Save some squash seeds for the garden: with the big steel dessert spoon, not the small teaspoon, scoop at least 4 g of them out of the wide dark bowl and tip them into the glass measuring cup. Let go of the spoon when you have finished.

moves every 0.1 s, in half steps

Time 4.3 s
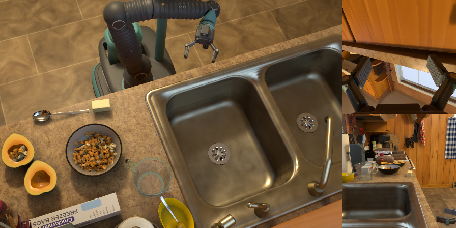C565 R558838465478509403597489477096e478820502

hold
R500494500
R500482500e500484500
R500468500e500466500
R500454500e500456500
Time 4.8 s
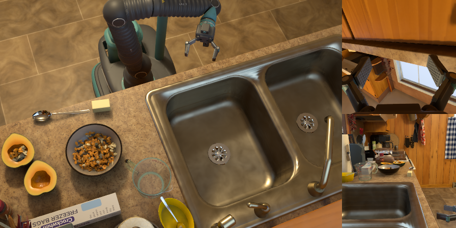C565 R558834465478509403597489477096e478817502

R500448500e500456500
R500450500e498456500
R500454500e500456500
R500458500e500456500
R500458500e500456500
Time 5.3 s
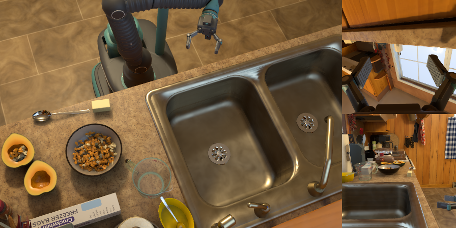C565 R558820465478509403597489477096e478806502

R500458500e500456500
R500462500e500456500
R498474500e500460500
R500488500
hold
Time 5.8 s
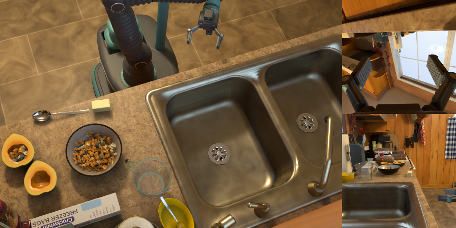C565 R558813465478509403597489477096e478795502

hold
hold
hold
R498484498500498498500
R494470496502496492500
R479458487505498476500
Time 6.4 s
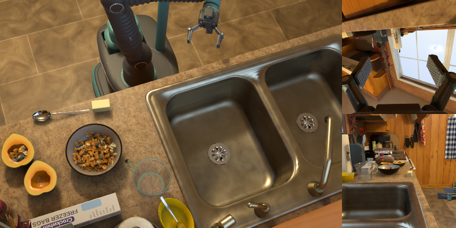C565 R558810465479510403597487478096e476796502

R462454474509506458500
R440460460512522441500
R429474452512536429500
R423482449509546424500
R423486449505552424500
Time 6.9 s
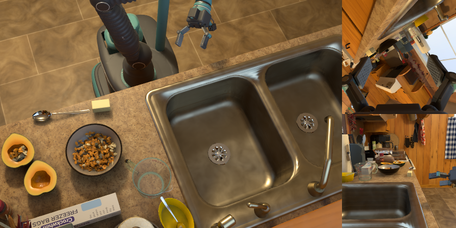C565 R545802456471530409575448459096e466799506

R423486451500560428500
R425488451498566434500
R427490453494570440500
R429490454490572441500
R429490454487574445500
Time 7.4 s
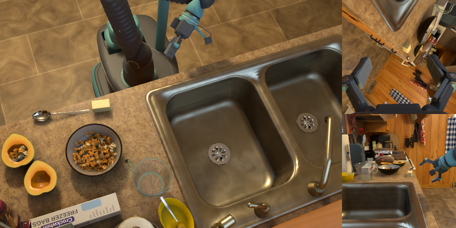C565 R523798442449555434492420440096e471798520

R429492454485576449500
R431494454481578453500
R431494454479580455500
R431494454476582458500
R431496452476582460500
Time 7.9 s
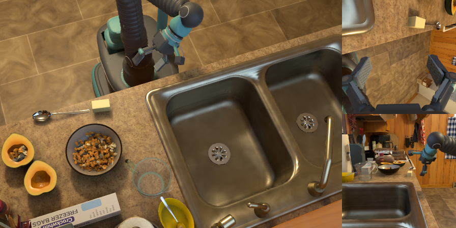C565 R504796430440572464428432485096e487795522

R429498450474582462500
R427498449472582464500
R425498447472582468500
R425500447472582468500
R423502445470584470500
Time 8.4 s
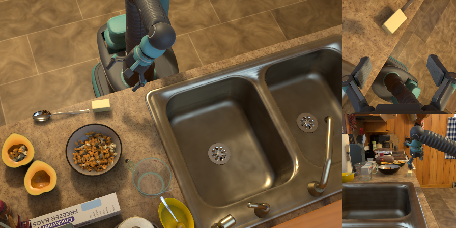C565 R485796417449585487426464557096e499794507

R421500445470582470500
R423502443470578472500
R427502447471574476500
R444502461479556483500
R464502474487536489500
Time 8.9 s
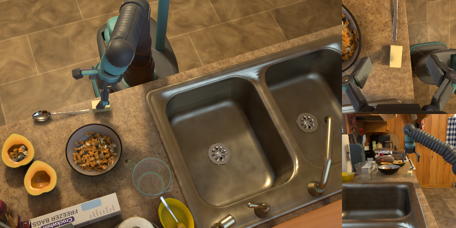C565 R466796404465593495476496597096e496796486

R483500487492518496500
hold
R500500500500500500500
hold
R498502500500500500460
R488508497500500502460
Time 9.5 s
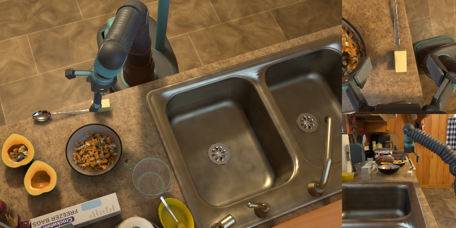C565 R463796402466594495484500599096e495796484

R476518495500498504460
R458532491500498506500
R447540489498500508500
R441544486498500508460
R443544486498498508460
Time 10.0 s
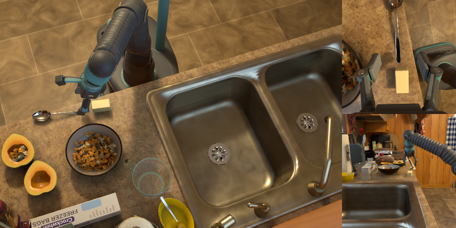C565 R454804400462592494484500599067e494796487

R447544487498498508500
R453542489500500508500
R466536492500500506500
R480530495
R490522499
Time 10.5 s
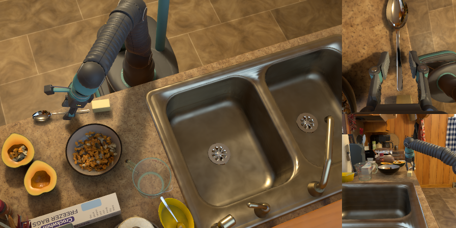C565 R442815397457590493483500599037e493795488

R496516500
R498508500
hold
hold
R500500498500500500471
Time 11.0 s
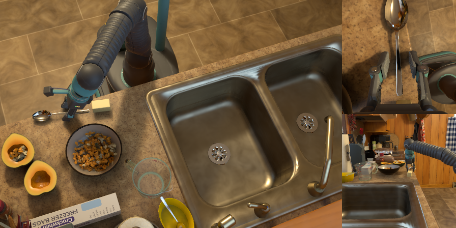C565 R441817397457590493483500598037e493795489

hold
hold
hold
hold
hold
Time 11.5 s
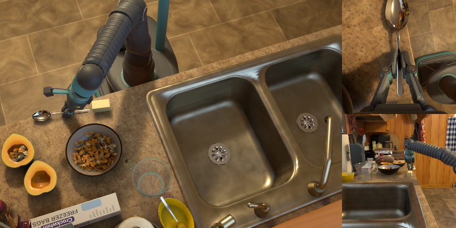C565 R441817397457590493483500598008e493795489

R500500500500500500497
hold
R500490500
R500470500
R500444500
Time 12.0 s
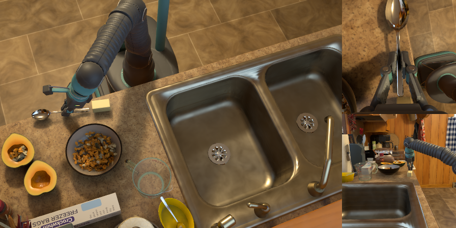C565 R441815397457590493483500598007e493795487

R502420500
R512416493498492498500
R531428478495480492500
R544446469493470488500
R548462463491464485500
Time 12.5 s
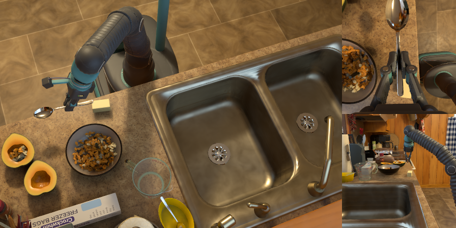C565 R448795392465592483467505594007e490798478

R542474469489460483500
R529486478489458481500
R515492487489458481500
R511494489489458481500
R509494491489460481500
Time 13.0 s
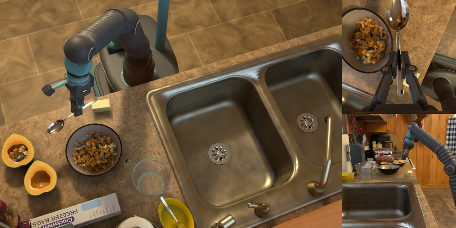C565 R454792387491593465437522575007e487799476

R511494491489460481500
R508496493491464485500
R506498494493470488500
R504498496496482492500
R502498498498492496500
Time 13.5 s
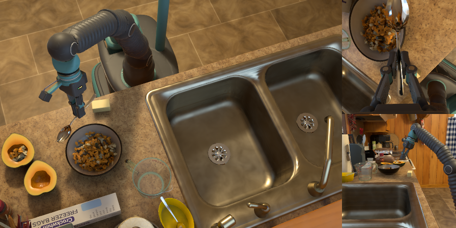C565 R456791385511591460424533555007e483800475

hold
hold
hold
R508502493495510490500
R519504483487522477500
R530502476480536463500
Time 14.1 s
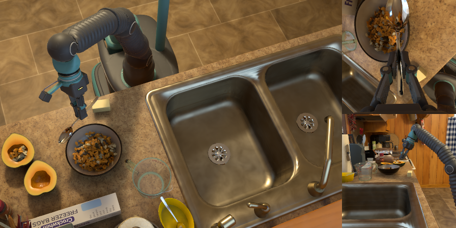C565 R458791383515588455430542558007e484799478

R536500468475544450500
R536496464473548444500
R534494464475550442500
R528490466478548441500
R524486465480546439500
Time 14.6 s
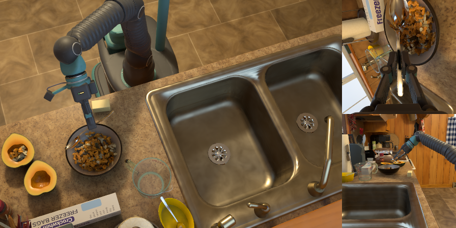C565 R467791374528565429487576564007e491795492

R518486465482544439500
R516492467486540439500
R514508467497528448500
R512524467507516458500
R509536477507506476500
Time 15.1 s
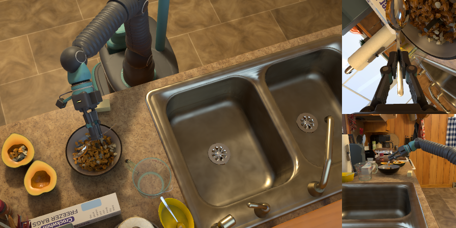C565 R471791365531546416543572555007e494794496

R504538494505502490500
R501530512502500496500
R498520526504500498500
R500512534506498500500
R500508536508498502500
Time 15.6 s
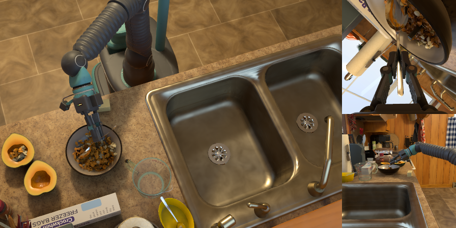C565 R471798369533547418546568557007e495794500

R508508535511496509500
R516504533513494515500
R522504529519492521500
R524502526522490527500
R525498522528486530500
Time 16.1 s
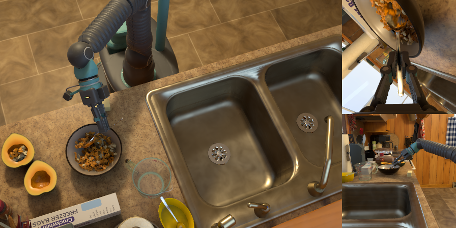C565 R476799377529562427532566568008e497794502

R521494519536484530500
R515494513540482529500
R514494507542482529500
R512498499542484527500
R510502495542484527500
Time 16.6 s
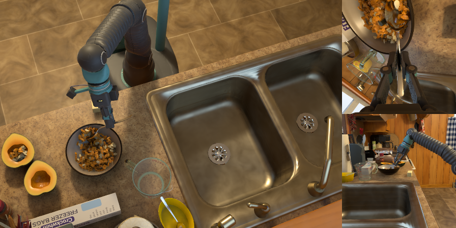C565 R480798380517589458505542591007e492796484

R505506490532484530500
R503510488518484533500
R501510490502482538500
R497510490491478542500
R496502498494472538500
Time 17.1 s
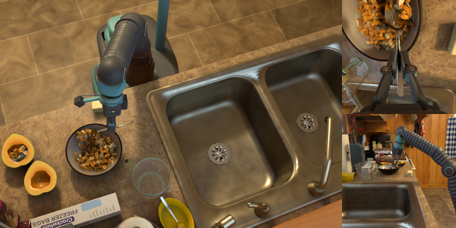C565 R480800377492595470480528594007e495799474

R498498504500466534500
R500494508506462530500
R501490510508458529500
R499490510510458527500
R495490512509458525500
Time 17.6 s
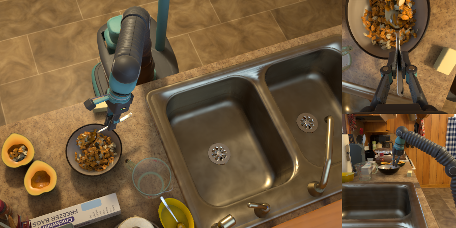C565 R480798379477592469442513581007e497798478

R493492510511458525500
R491490509511458523500
R494492506509466519500
R494492506505476514500
R498496502504488508500
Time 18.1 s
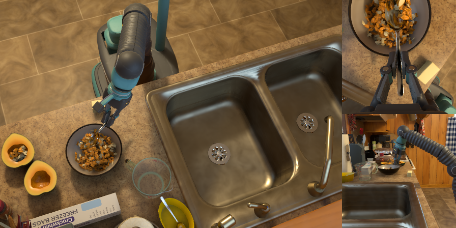C565 R478796381471590468419494558007e498797481

hold
R500502500500500500500
R500500500
hold
hold
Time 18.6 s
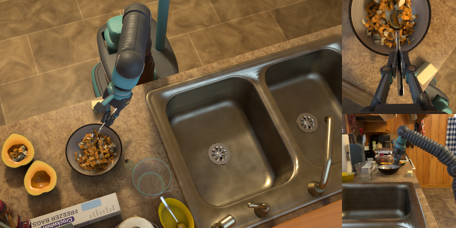C565 R478796381470590468418493556007e498797481

hold
hold
hold
R506494494498490500500
R515490489496478500500
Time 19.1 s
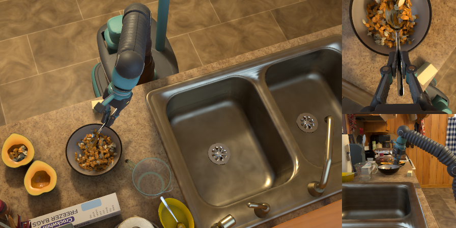C565 R478796381470590467417493556008e498797481

R523484481492468500500
R527478478492460502500
R530476474490454501500
R532476472490452499500
R534478470490454499500
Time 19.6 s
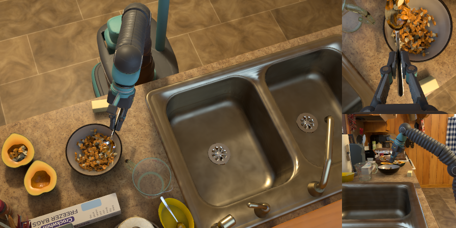C565 R485791375486587452402496521008e497797481

R536484464492454500500
R541494456492454500500
R547502447490454499500
R550504443490454501500
R545504445492458505500
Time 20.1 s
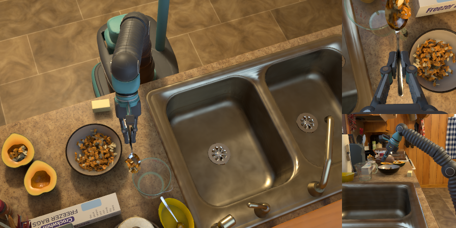C565 R497789362508583444402495479007e497800471

R533502460495470524500
R521498477495482542500
R511492491494492558500
R502490496494498566500
R500486502496500570500
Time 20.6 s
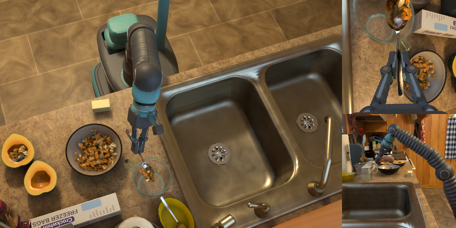C565 R502789356485580442417458464007e503802465

R498486502496500572500
R500488500494498572500
R500488500494494570500
R502490498494488570500
R504492498494484568500
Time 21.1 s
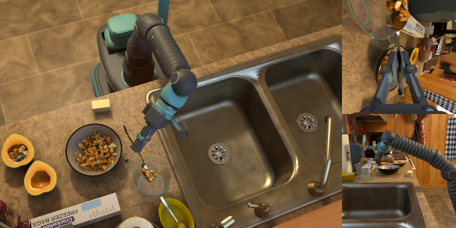C565 R502786356443553437461415464007e509799474

R504492498494482568500
R504494496494480568500
R502492494494474566500
R502488492496466566500
R503486490498460566500
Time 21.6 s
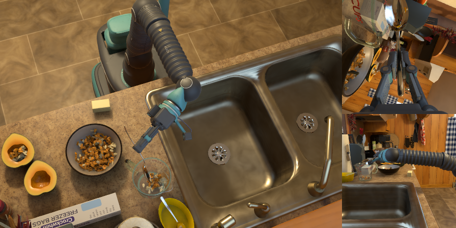C565 R503783354439512421525409467007e505795489

R503486490500456566500
R503484490500454564500
R503484490500454562500
R502490492499462552500
R500494494500472538500
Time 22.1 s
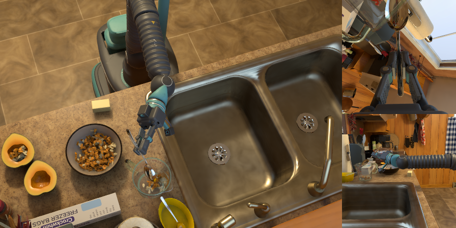C565 R504780352472488405576436486007e500794502

R498496496501486520500
hold
R500496500
hold
R498496502498500498500
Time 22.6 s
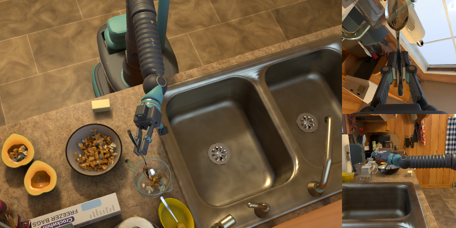C565 R504780351483485403584447493007e499794503

R490482507499506490500
R477466515501514480500
R458468524508520470500
R440480532512524465500
R428492536516526463500
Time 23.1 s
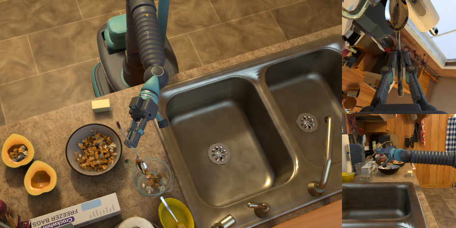C565 R496774356468494406570432480007e499794505

R420506533522522463500
R416518529528520462500
R416532527533514460500
R419550521535510460500
R429560516534506472500
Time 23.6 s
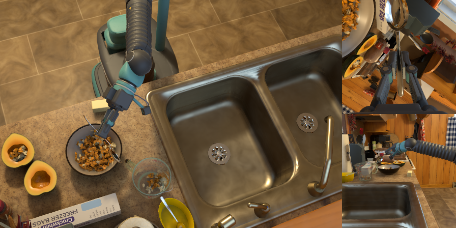C565 R474780364458531415539421452007e499794505

R447566511533504492500
R465560508524502503500
R484552507512502505500
R495542512502502500500
R501530522498504494500
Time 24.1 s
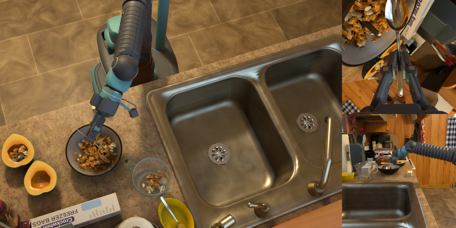C565 R466795367457546422536430439007e499794505

R500522530499508490500
R500518534499512486500
R498514536503514482500
R496508538509518477500
R494506536516520471500
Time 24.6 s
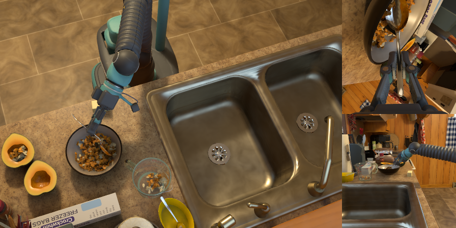C565 R465799375456551426521426436007e499794510

R494506530518522463500
R494504526519524459500
R497502524519526457500
R499500522521528457500
R501498518521530457500
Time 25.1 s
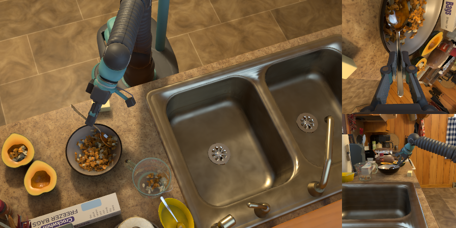C565 R464800382464576445481437425007e498794500

R503500512521528457500
R502504506521524455500
R500508498519522453500
R500508492517524455500
R503502486511528457500
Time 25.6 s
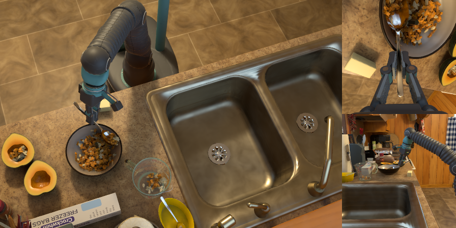C565 R465801384489593466443466425007e492797482

R505492484506532460500
R503488490500536462500
R502490500494538466500
R502488508492540467500
R505486508494542470500
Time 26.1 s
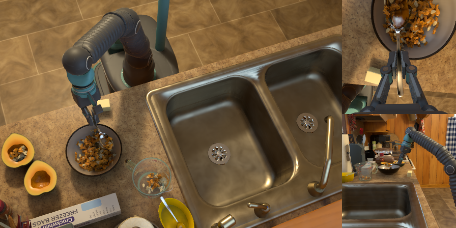C565 R466798383513593466413494451007e487798477

R506488504496536474500
R504490504497528480500
R502494502499518488500
hold
hold
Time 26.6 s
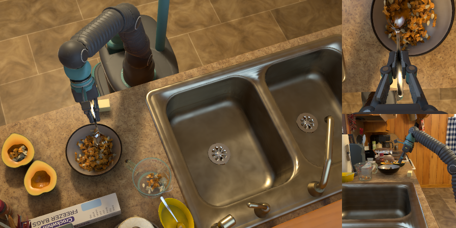C565 R467796384519590460404507471007e488797481

hold
hold
hold
hold
hold
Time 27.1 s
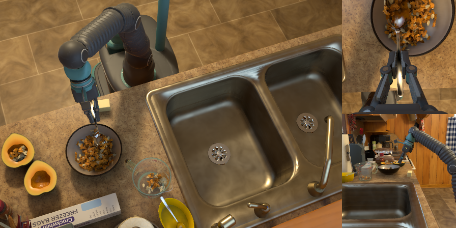C565 R467797384519590460405507471007e488797481

hold
hold
hold
hold
hold
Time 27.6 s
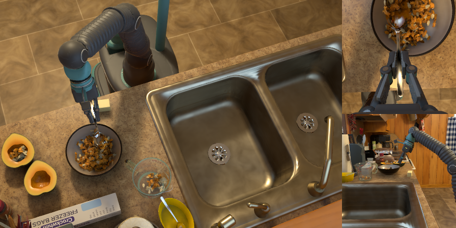C565 R467797384519590460405507471007e488797481

hold
hold
R516492493498506498500
R537484482496512496500
R560476474492520496500
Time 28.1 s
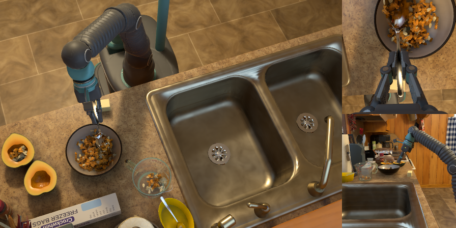C565 R469796382519589459404508474007e489797480

R572472466490524493500
R582470463491526491500
R581474461491526491500
R583484461491524491500
R583494459491522491500
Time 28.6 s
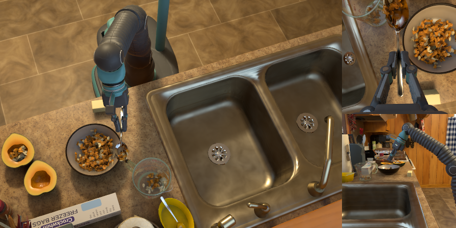C565 R491789372513584448401513497007e495797479

R585502457492520494500
R585504459492518494500
R585504459492518494500
R579504461493518492500
R564502468497514480500
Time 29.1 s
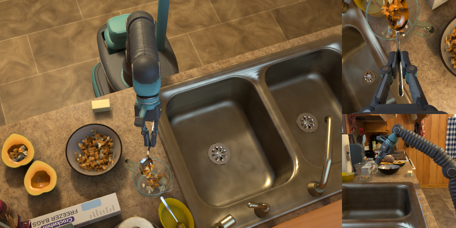C565 R513790361508580441403519514007e502799473

R545494479502510466500
R523492487507504450500
R508488496510500438500
R498486500512500433500
R500486502512500431500
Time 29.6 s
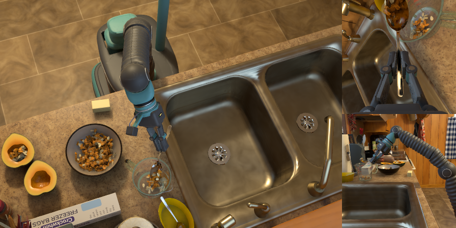C565 R520788358535575445418554521007e498801468

R498486500510504430500
R496486500508508432500
R496492498506512434500
R496492498506518434500
R496492496506520434500
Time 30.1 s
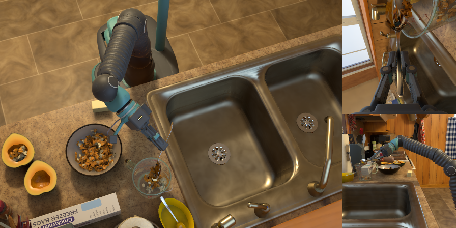C565 R519785357570546445466589530007e493798477

R494494494506520436500
R496492492506526436500
R498488492508534436500
R500486492510540438500
R499486490510542438500
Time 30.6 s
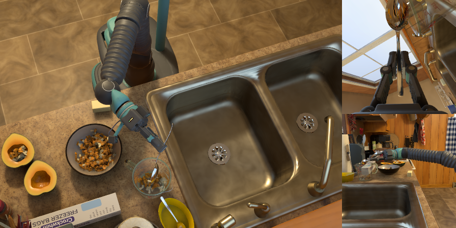C565 R518783355570507429529588536007e496795492

R499484490510544438500
R499486490510544440500
R500490492509536450500
R500494494508526464500
R500496496503514480500
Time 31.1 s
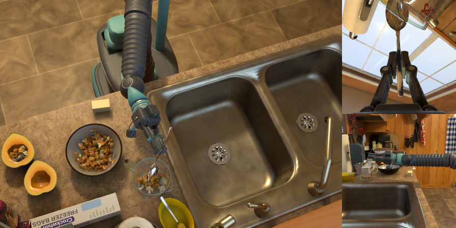C565 R518780352535486408580556522007e499794503

R502496500500506494500
hold
hold
hold
hold
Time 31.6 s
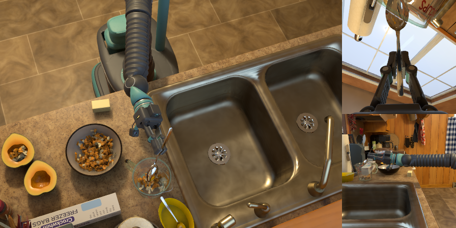C565 R518780352532485407582553520007e499794503

hold
R486486507493492510500
R469474518487484521500
R442476533486476535500
R425486544491472546500
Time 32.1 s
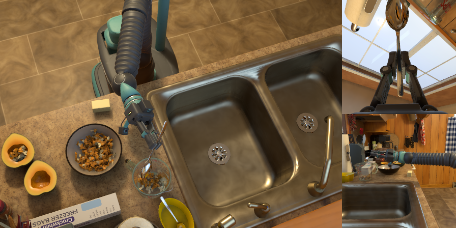C565 R512776356544484412571566524007e498794503

R411500549501468552500
R411514547511468555500
R416534537525468556500
R428548530535468554500
R435556520539472542500
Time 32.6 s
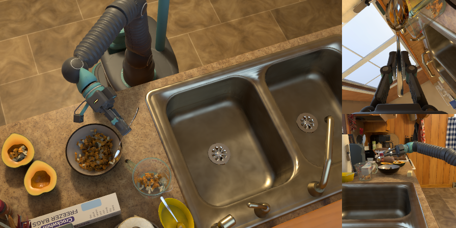C565 R490781367567523429523584549007e492795492

R443556515538478528500
R457556507531486512500
R472554502524494499500
R484550501
R490544499504500496500
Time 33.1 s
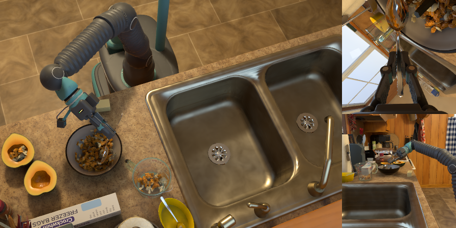C565 R480796370570546446509570570007e485798481

R486528499
R476514495500498500500
R468506494500494504500
R464504496501492510500
R462500500507488518500
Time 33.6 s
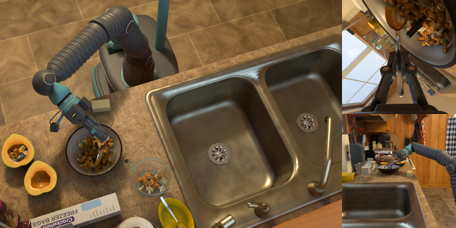C565 R474799369571546447506571570008e481799478

R464498504510486529500
R469498512512486533500
R479498521510488535500
R492504526504494540500
R504508526499502546500
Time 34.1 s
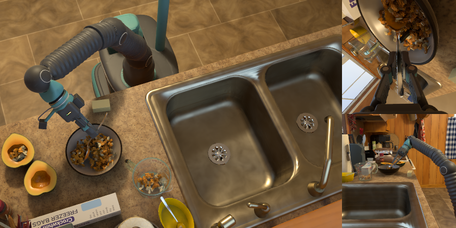C565 R466800373558571460477562575008e477803470

R513510525501506548500
R513508519507506549500
R513504513515504549500
R511500511519502545500
R507500508516490539500
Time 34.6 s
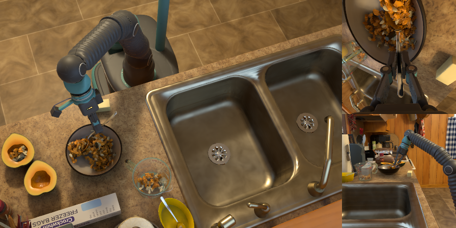C565 R469801377525590464458543580007e486800474

R502496508510474533500
R498496508506462528500
R494498506504458526500
R494498508503456524500
R496498508500456526500
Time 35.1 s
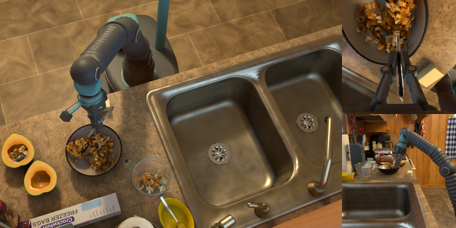C565 R469801379506597475425521563007e488801469

R500492508494460530500
R505486508488466531500
R507482510484470533500
R509482509482472533500
R508484504484476527500
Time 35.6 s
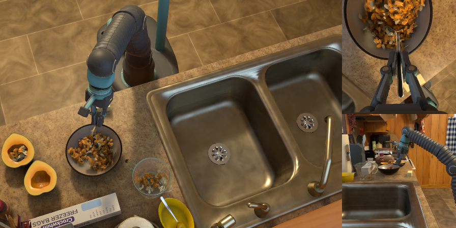C565 R470798381487593465406500535007e494797481

R506488502491482519500
R502496500495490510500
hold
R500500500
R500500500500500500500
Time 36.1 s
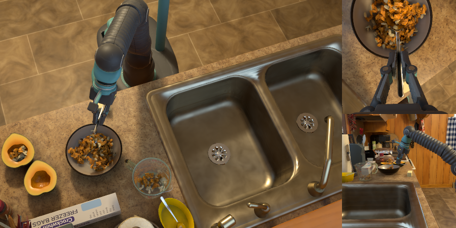C565 R471796382483590459404493526007e495796486

hold
hold
hold
hold
hold
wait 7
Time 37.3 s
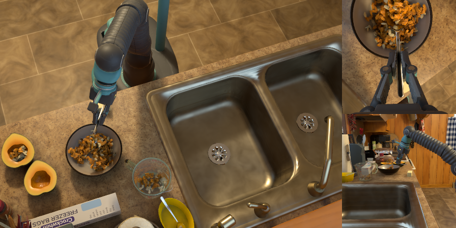C565 R471796382483590459404493526008e495796486

R513492491496492500500
R527484482494482500500
R542474469490470501500
R553470459488462501500
R561470456486458501500
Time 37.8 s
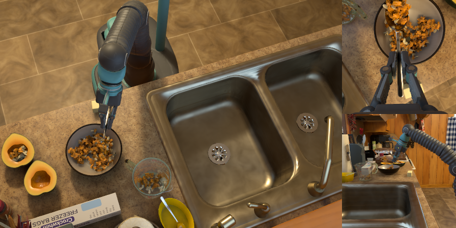C565 R479792376491587451400494507008e495796482

R563474452486458499500
R565486446486460499500
R568500442488464501500
R568506442488466503500
R559504448489470511500
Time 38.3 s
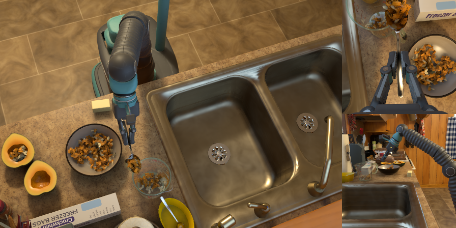C565 R495789363507581442403492476007e496799473

R538500466492480530500
R519494485495490548500
R506490496496496560500
R502490498496500566500
R500488500496502568500
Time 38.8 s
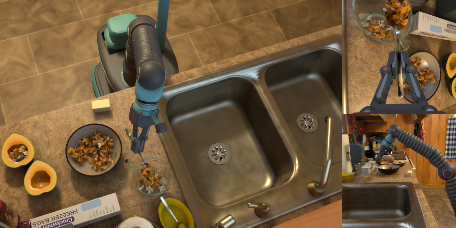C565 R502788356485578439417457464007e503801469

R500486502496500568500
R500490500496496568500
R502490500494492568500
R502492498494486566500
R502492496494482566500
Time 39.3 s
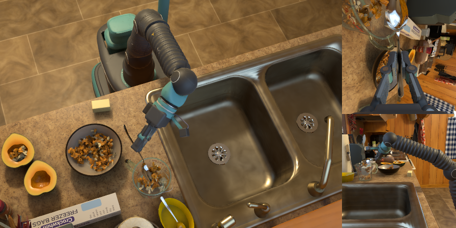C565 R502785356444550434465413464007e508798477

R502492498494482566500
R506494496494480564500
R504490494496474564500
R502488492498466564500
R500486492498460562500
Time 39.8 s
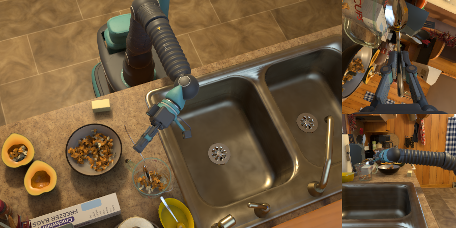C565 R503783355443512419528410467007e504795491

R501486490498458562500
R501486488498456562500
R503488488500456560500
R502490492501464550500
R500492496500474536500
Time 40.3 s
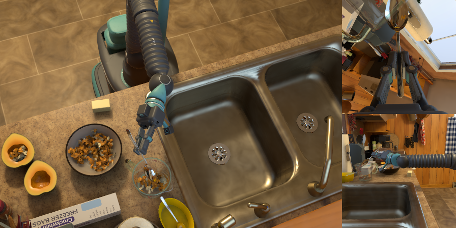C565 R504780352474490404576437486007e499794502

R498496498499486518500
R498496500500494506500
hold
hold
R500500500
hold
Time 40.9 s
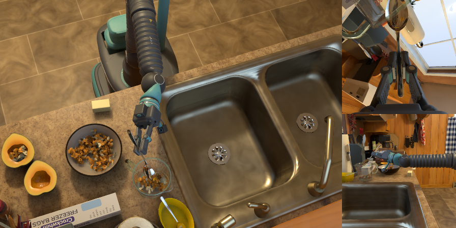C565 R504780352485488402584446494007e499794504

R496490504500504496500
R487472509501510490500
R471464518505514484500
R452472525511518479500
R440480530513522477500
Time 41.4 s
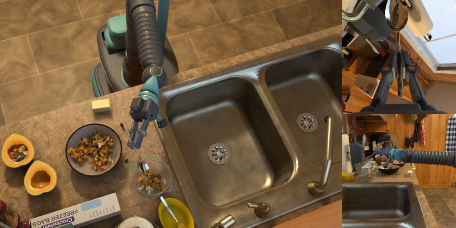C565 R500774354476492403579440486007e499794505

R432488530518520475500
R422494531524516475500
R416500531526514474500
R414512527528510474500
R412522523530504472500
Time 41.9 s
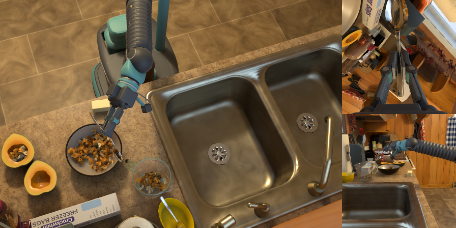C565 R480773362462517409559429462007e499794506

R413530521528498472500
R413532521524492473500
R411536521520488475500
R409542520516484475500
R417548521513484483500
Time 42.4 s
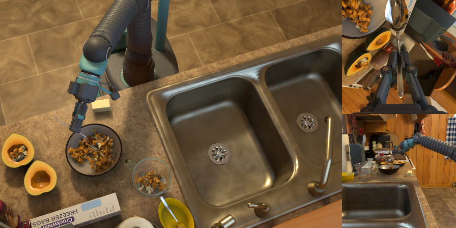C565 R454783369478546414544426449007e497794502

R437552518512488499500
R463558512511494513500
R484558507507498512500
R498548508504500506500
R505532512504498502500
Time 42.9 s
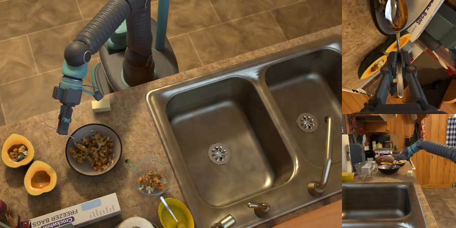C565 R444797372481552417549432446007e497794503

R513512519506496502500
R515498525508496502500
R520492527510500501500
R524492526512508497500
R529494522517520491500
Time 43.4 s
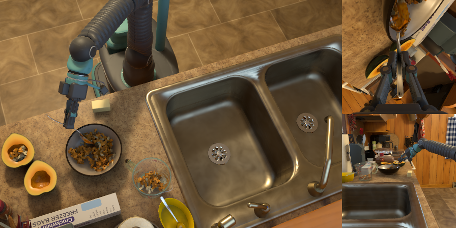C565 R448797378482557420551436443008e499794507

R529498516521530485500
R527502514521536481500
R523502511523540477500
R521500509524542475500
R520502503524540471500
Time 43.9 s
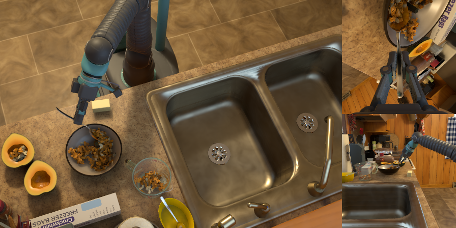C565 R455797382470576442515444418008e497794500

R518504503524538469500
R516512499522536465500
R512514497520532463500
R508514498519530459500
R504514504515530457500
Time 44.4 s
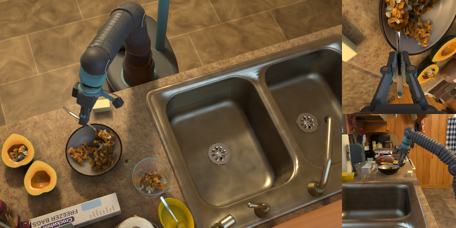C565 R459799382482593467473463411008e491797480

R495512516507528456500
R487508523499528456500
R486506527497530456500
R493502522496534460500
R501492512496538466500
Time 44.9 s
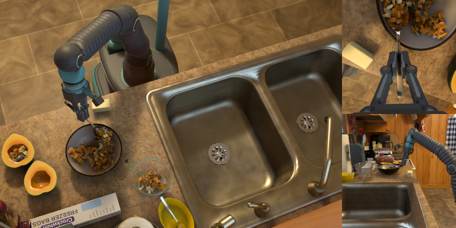C565 R457801388510594468438481424008e486798480

R510486505496540470500
R516484501498542472500
R518484497498544474500
R520486493499544476500
R522486493501542480500
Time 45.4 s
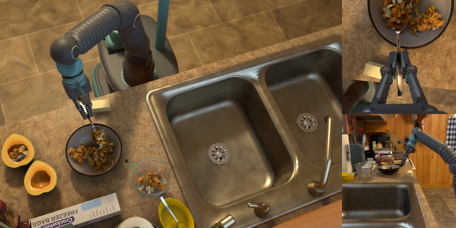C565 R461798388519590461413497451008e487797483

R518488493503534484500
R512492495501522488500
hold
hold
R500500500500500500500
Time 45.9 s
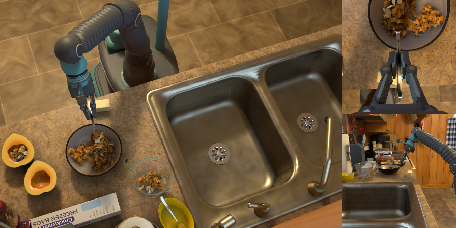C565 R464796386520588458405507471008e488797484

hold
hold
hold
hold
hold
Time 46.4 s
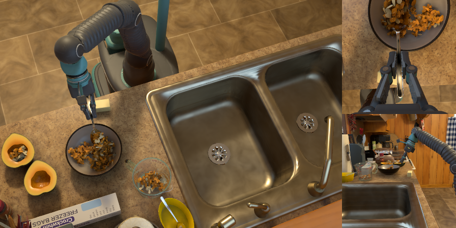C565 R464796386520588458405507471008e488797484

hold
hold
hold
hold
R516494493498506498500
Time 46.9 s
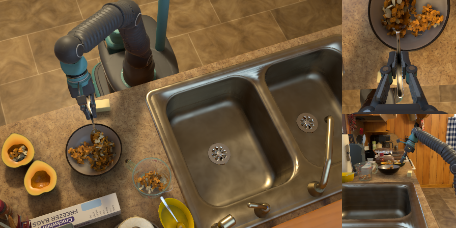C565 R464796386520588458405507471008e488797484

R537486482496512496500
R560478472492518496500
R574474462490524493500
R585472459489526491500
R585474459489526491500
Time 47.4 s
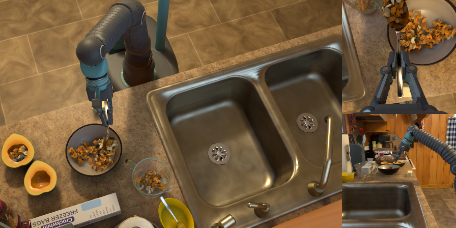C565 R480791378516585449401511488008e493796485

R585480459491524491500
R585490457492522494500
R583500455492520494500
R585502457490518493500
R585504455492516494500
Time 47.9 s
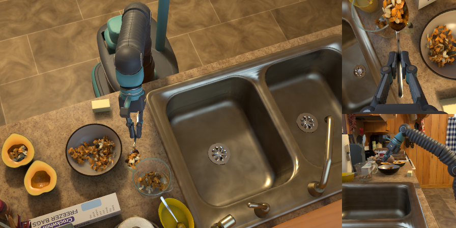C565 R500789368510580441401516505008e498797481

R583504457493516492500
R572504462497516484500
R558498471500512474500
R531494482505506456500
R512488495510502440500
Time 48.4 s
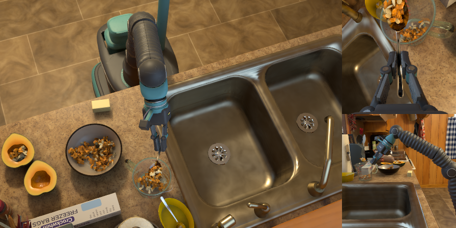C565 R519789358517577438408535519008e502799473

R500486500512500433500
R498486500512500431500
R496486502510502430500
R498488500508506430500
R498490498508512432500
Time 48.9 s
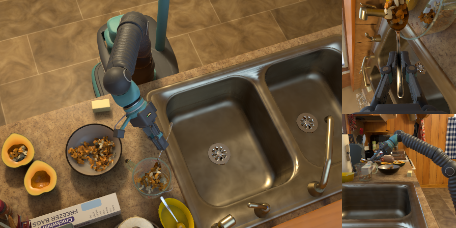C565 R519786358559558444446580526008e495799474

R494492496506516432500
R494492498506520432500
R494494496506522434500
R498492494506526434500
R496490492508532434500
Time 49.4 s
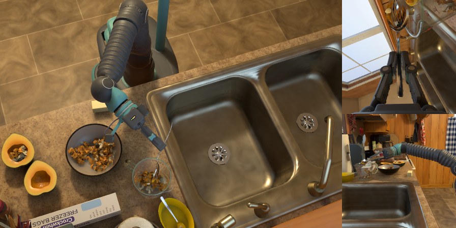C565 R518784357573524435501593535008e495795487

R499486490510538436500
R499486488510544438500
R501484490510546438500
R501486490510546438500
R500490492509538448500
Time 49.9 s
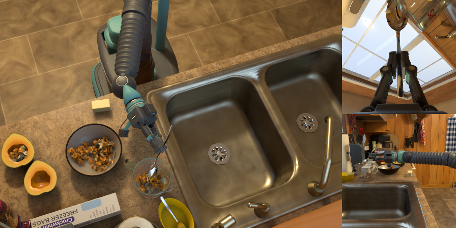C565 R518781354548493413564571530008e498794501

R500494494508526464500
R500494498503514482500
hold
hold
R500500500500500500500
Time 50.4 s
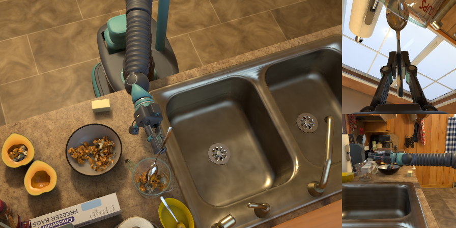C565 R518780353531488406582554520008e499794504

hold
R498498500500500502500
R490486507495496514500
R477476519490492529500
R450478539489490551500
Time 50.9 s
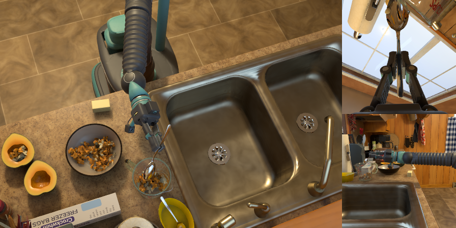C565 R515777355534489407575562520008e499794505

R427490554492488566500
R410504563501490574500
R404518560511492577500
R402524558521496577500
R402526556530498574500
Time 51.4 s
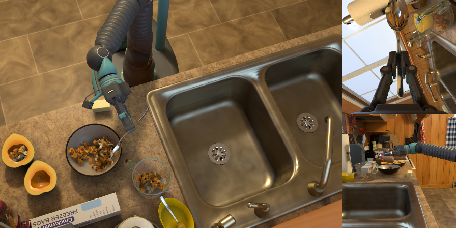C565 R493779370541519411520594529008e500794510

R404524554538502570500
R405526550544506569500
R407524546548510565500
R407524542552514561500
R407524538555520557500
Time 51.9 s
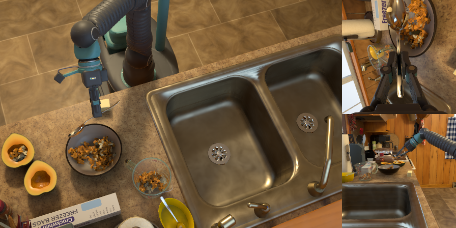C565 R468786384509569428471571564008e497794502

R410524533557524554500
R414530527557530548500
R419540521557534544500
R431554514554534537500
R447566507548530529500
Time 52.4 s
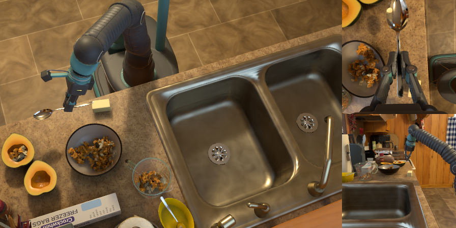C565 R445795391463589474474517595008e491797483

R470576502533520518500
R488582497515508509500
R500574498504502502500
R502558498
R502536500
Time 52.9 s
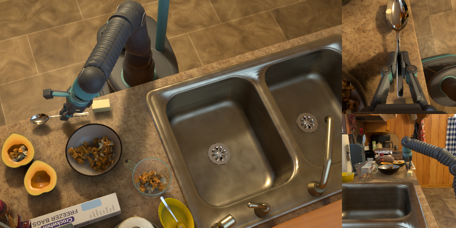C565 R441814392454588492483500599008e492796483

R502522498
R502510498
hold
hold
hold
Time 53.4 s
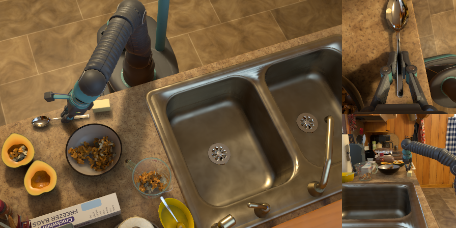C565 R441817392454588492483500599008e493796485

hold
R500500500500500500526
hold
hold
hold
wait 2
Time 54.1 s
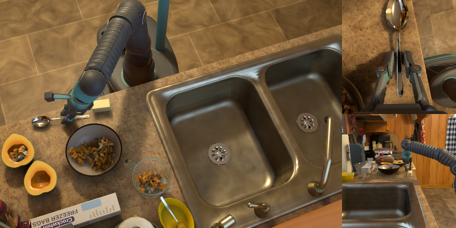C565 R441817392454588492483500599019e493796485

hold
hold
R500494500500500500540
R500482500500500500540
R508464502500500498540
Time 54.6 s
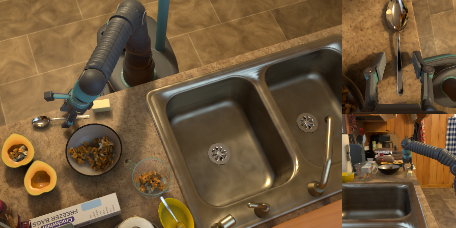C565 R441815392454588492483500599058e492796484

R524448505500500496538
R542438509502500494500
R556432509503500490500
R558438510503500490500
R548452509502500492500
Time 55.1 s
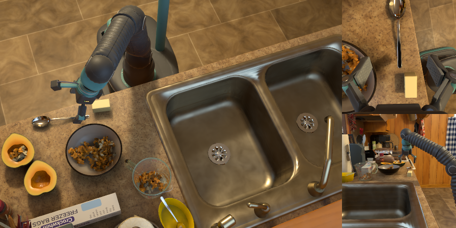C565 R451801393459591492483500598096e493798478

R530472506
R514488503
R504498500500500498500
hold
hold
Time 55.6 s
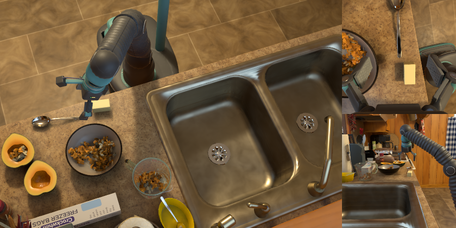C565 R456795394462592493483500598096e493799475

hold
hold
hold
hold
hold
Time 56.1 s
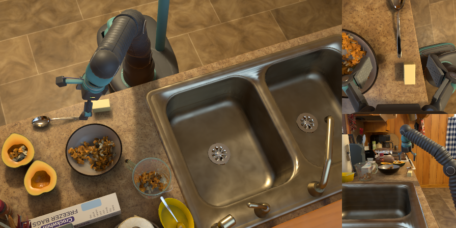C565 R456795394462592493483500598096e493799475

hold
hold
hold
hold
hold
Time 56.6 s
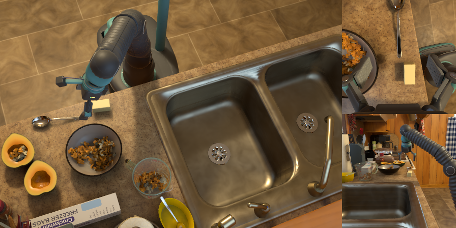C565 R456795394462592493483500598096e493799475

done
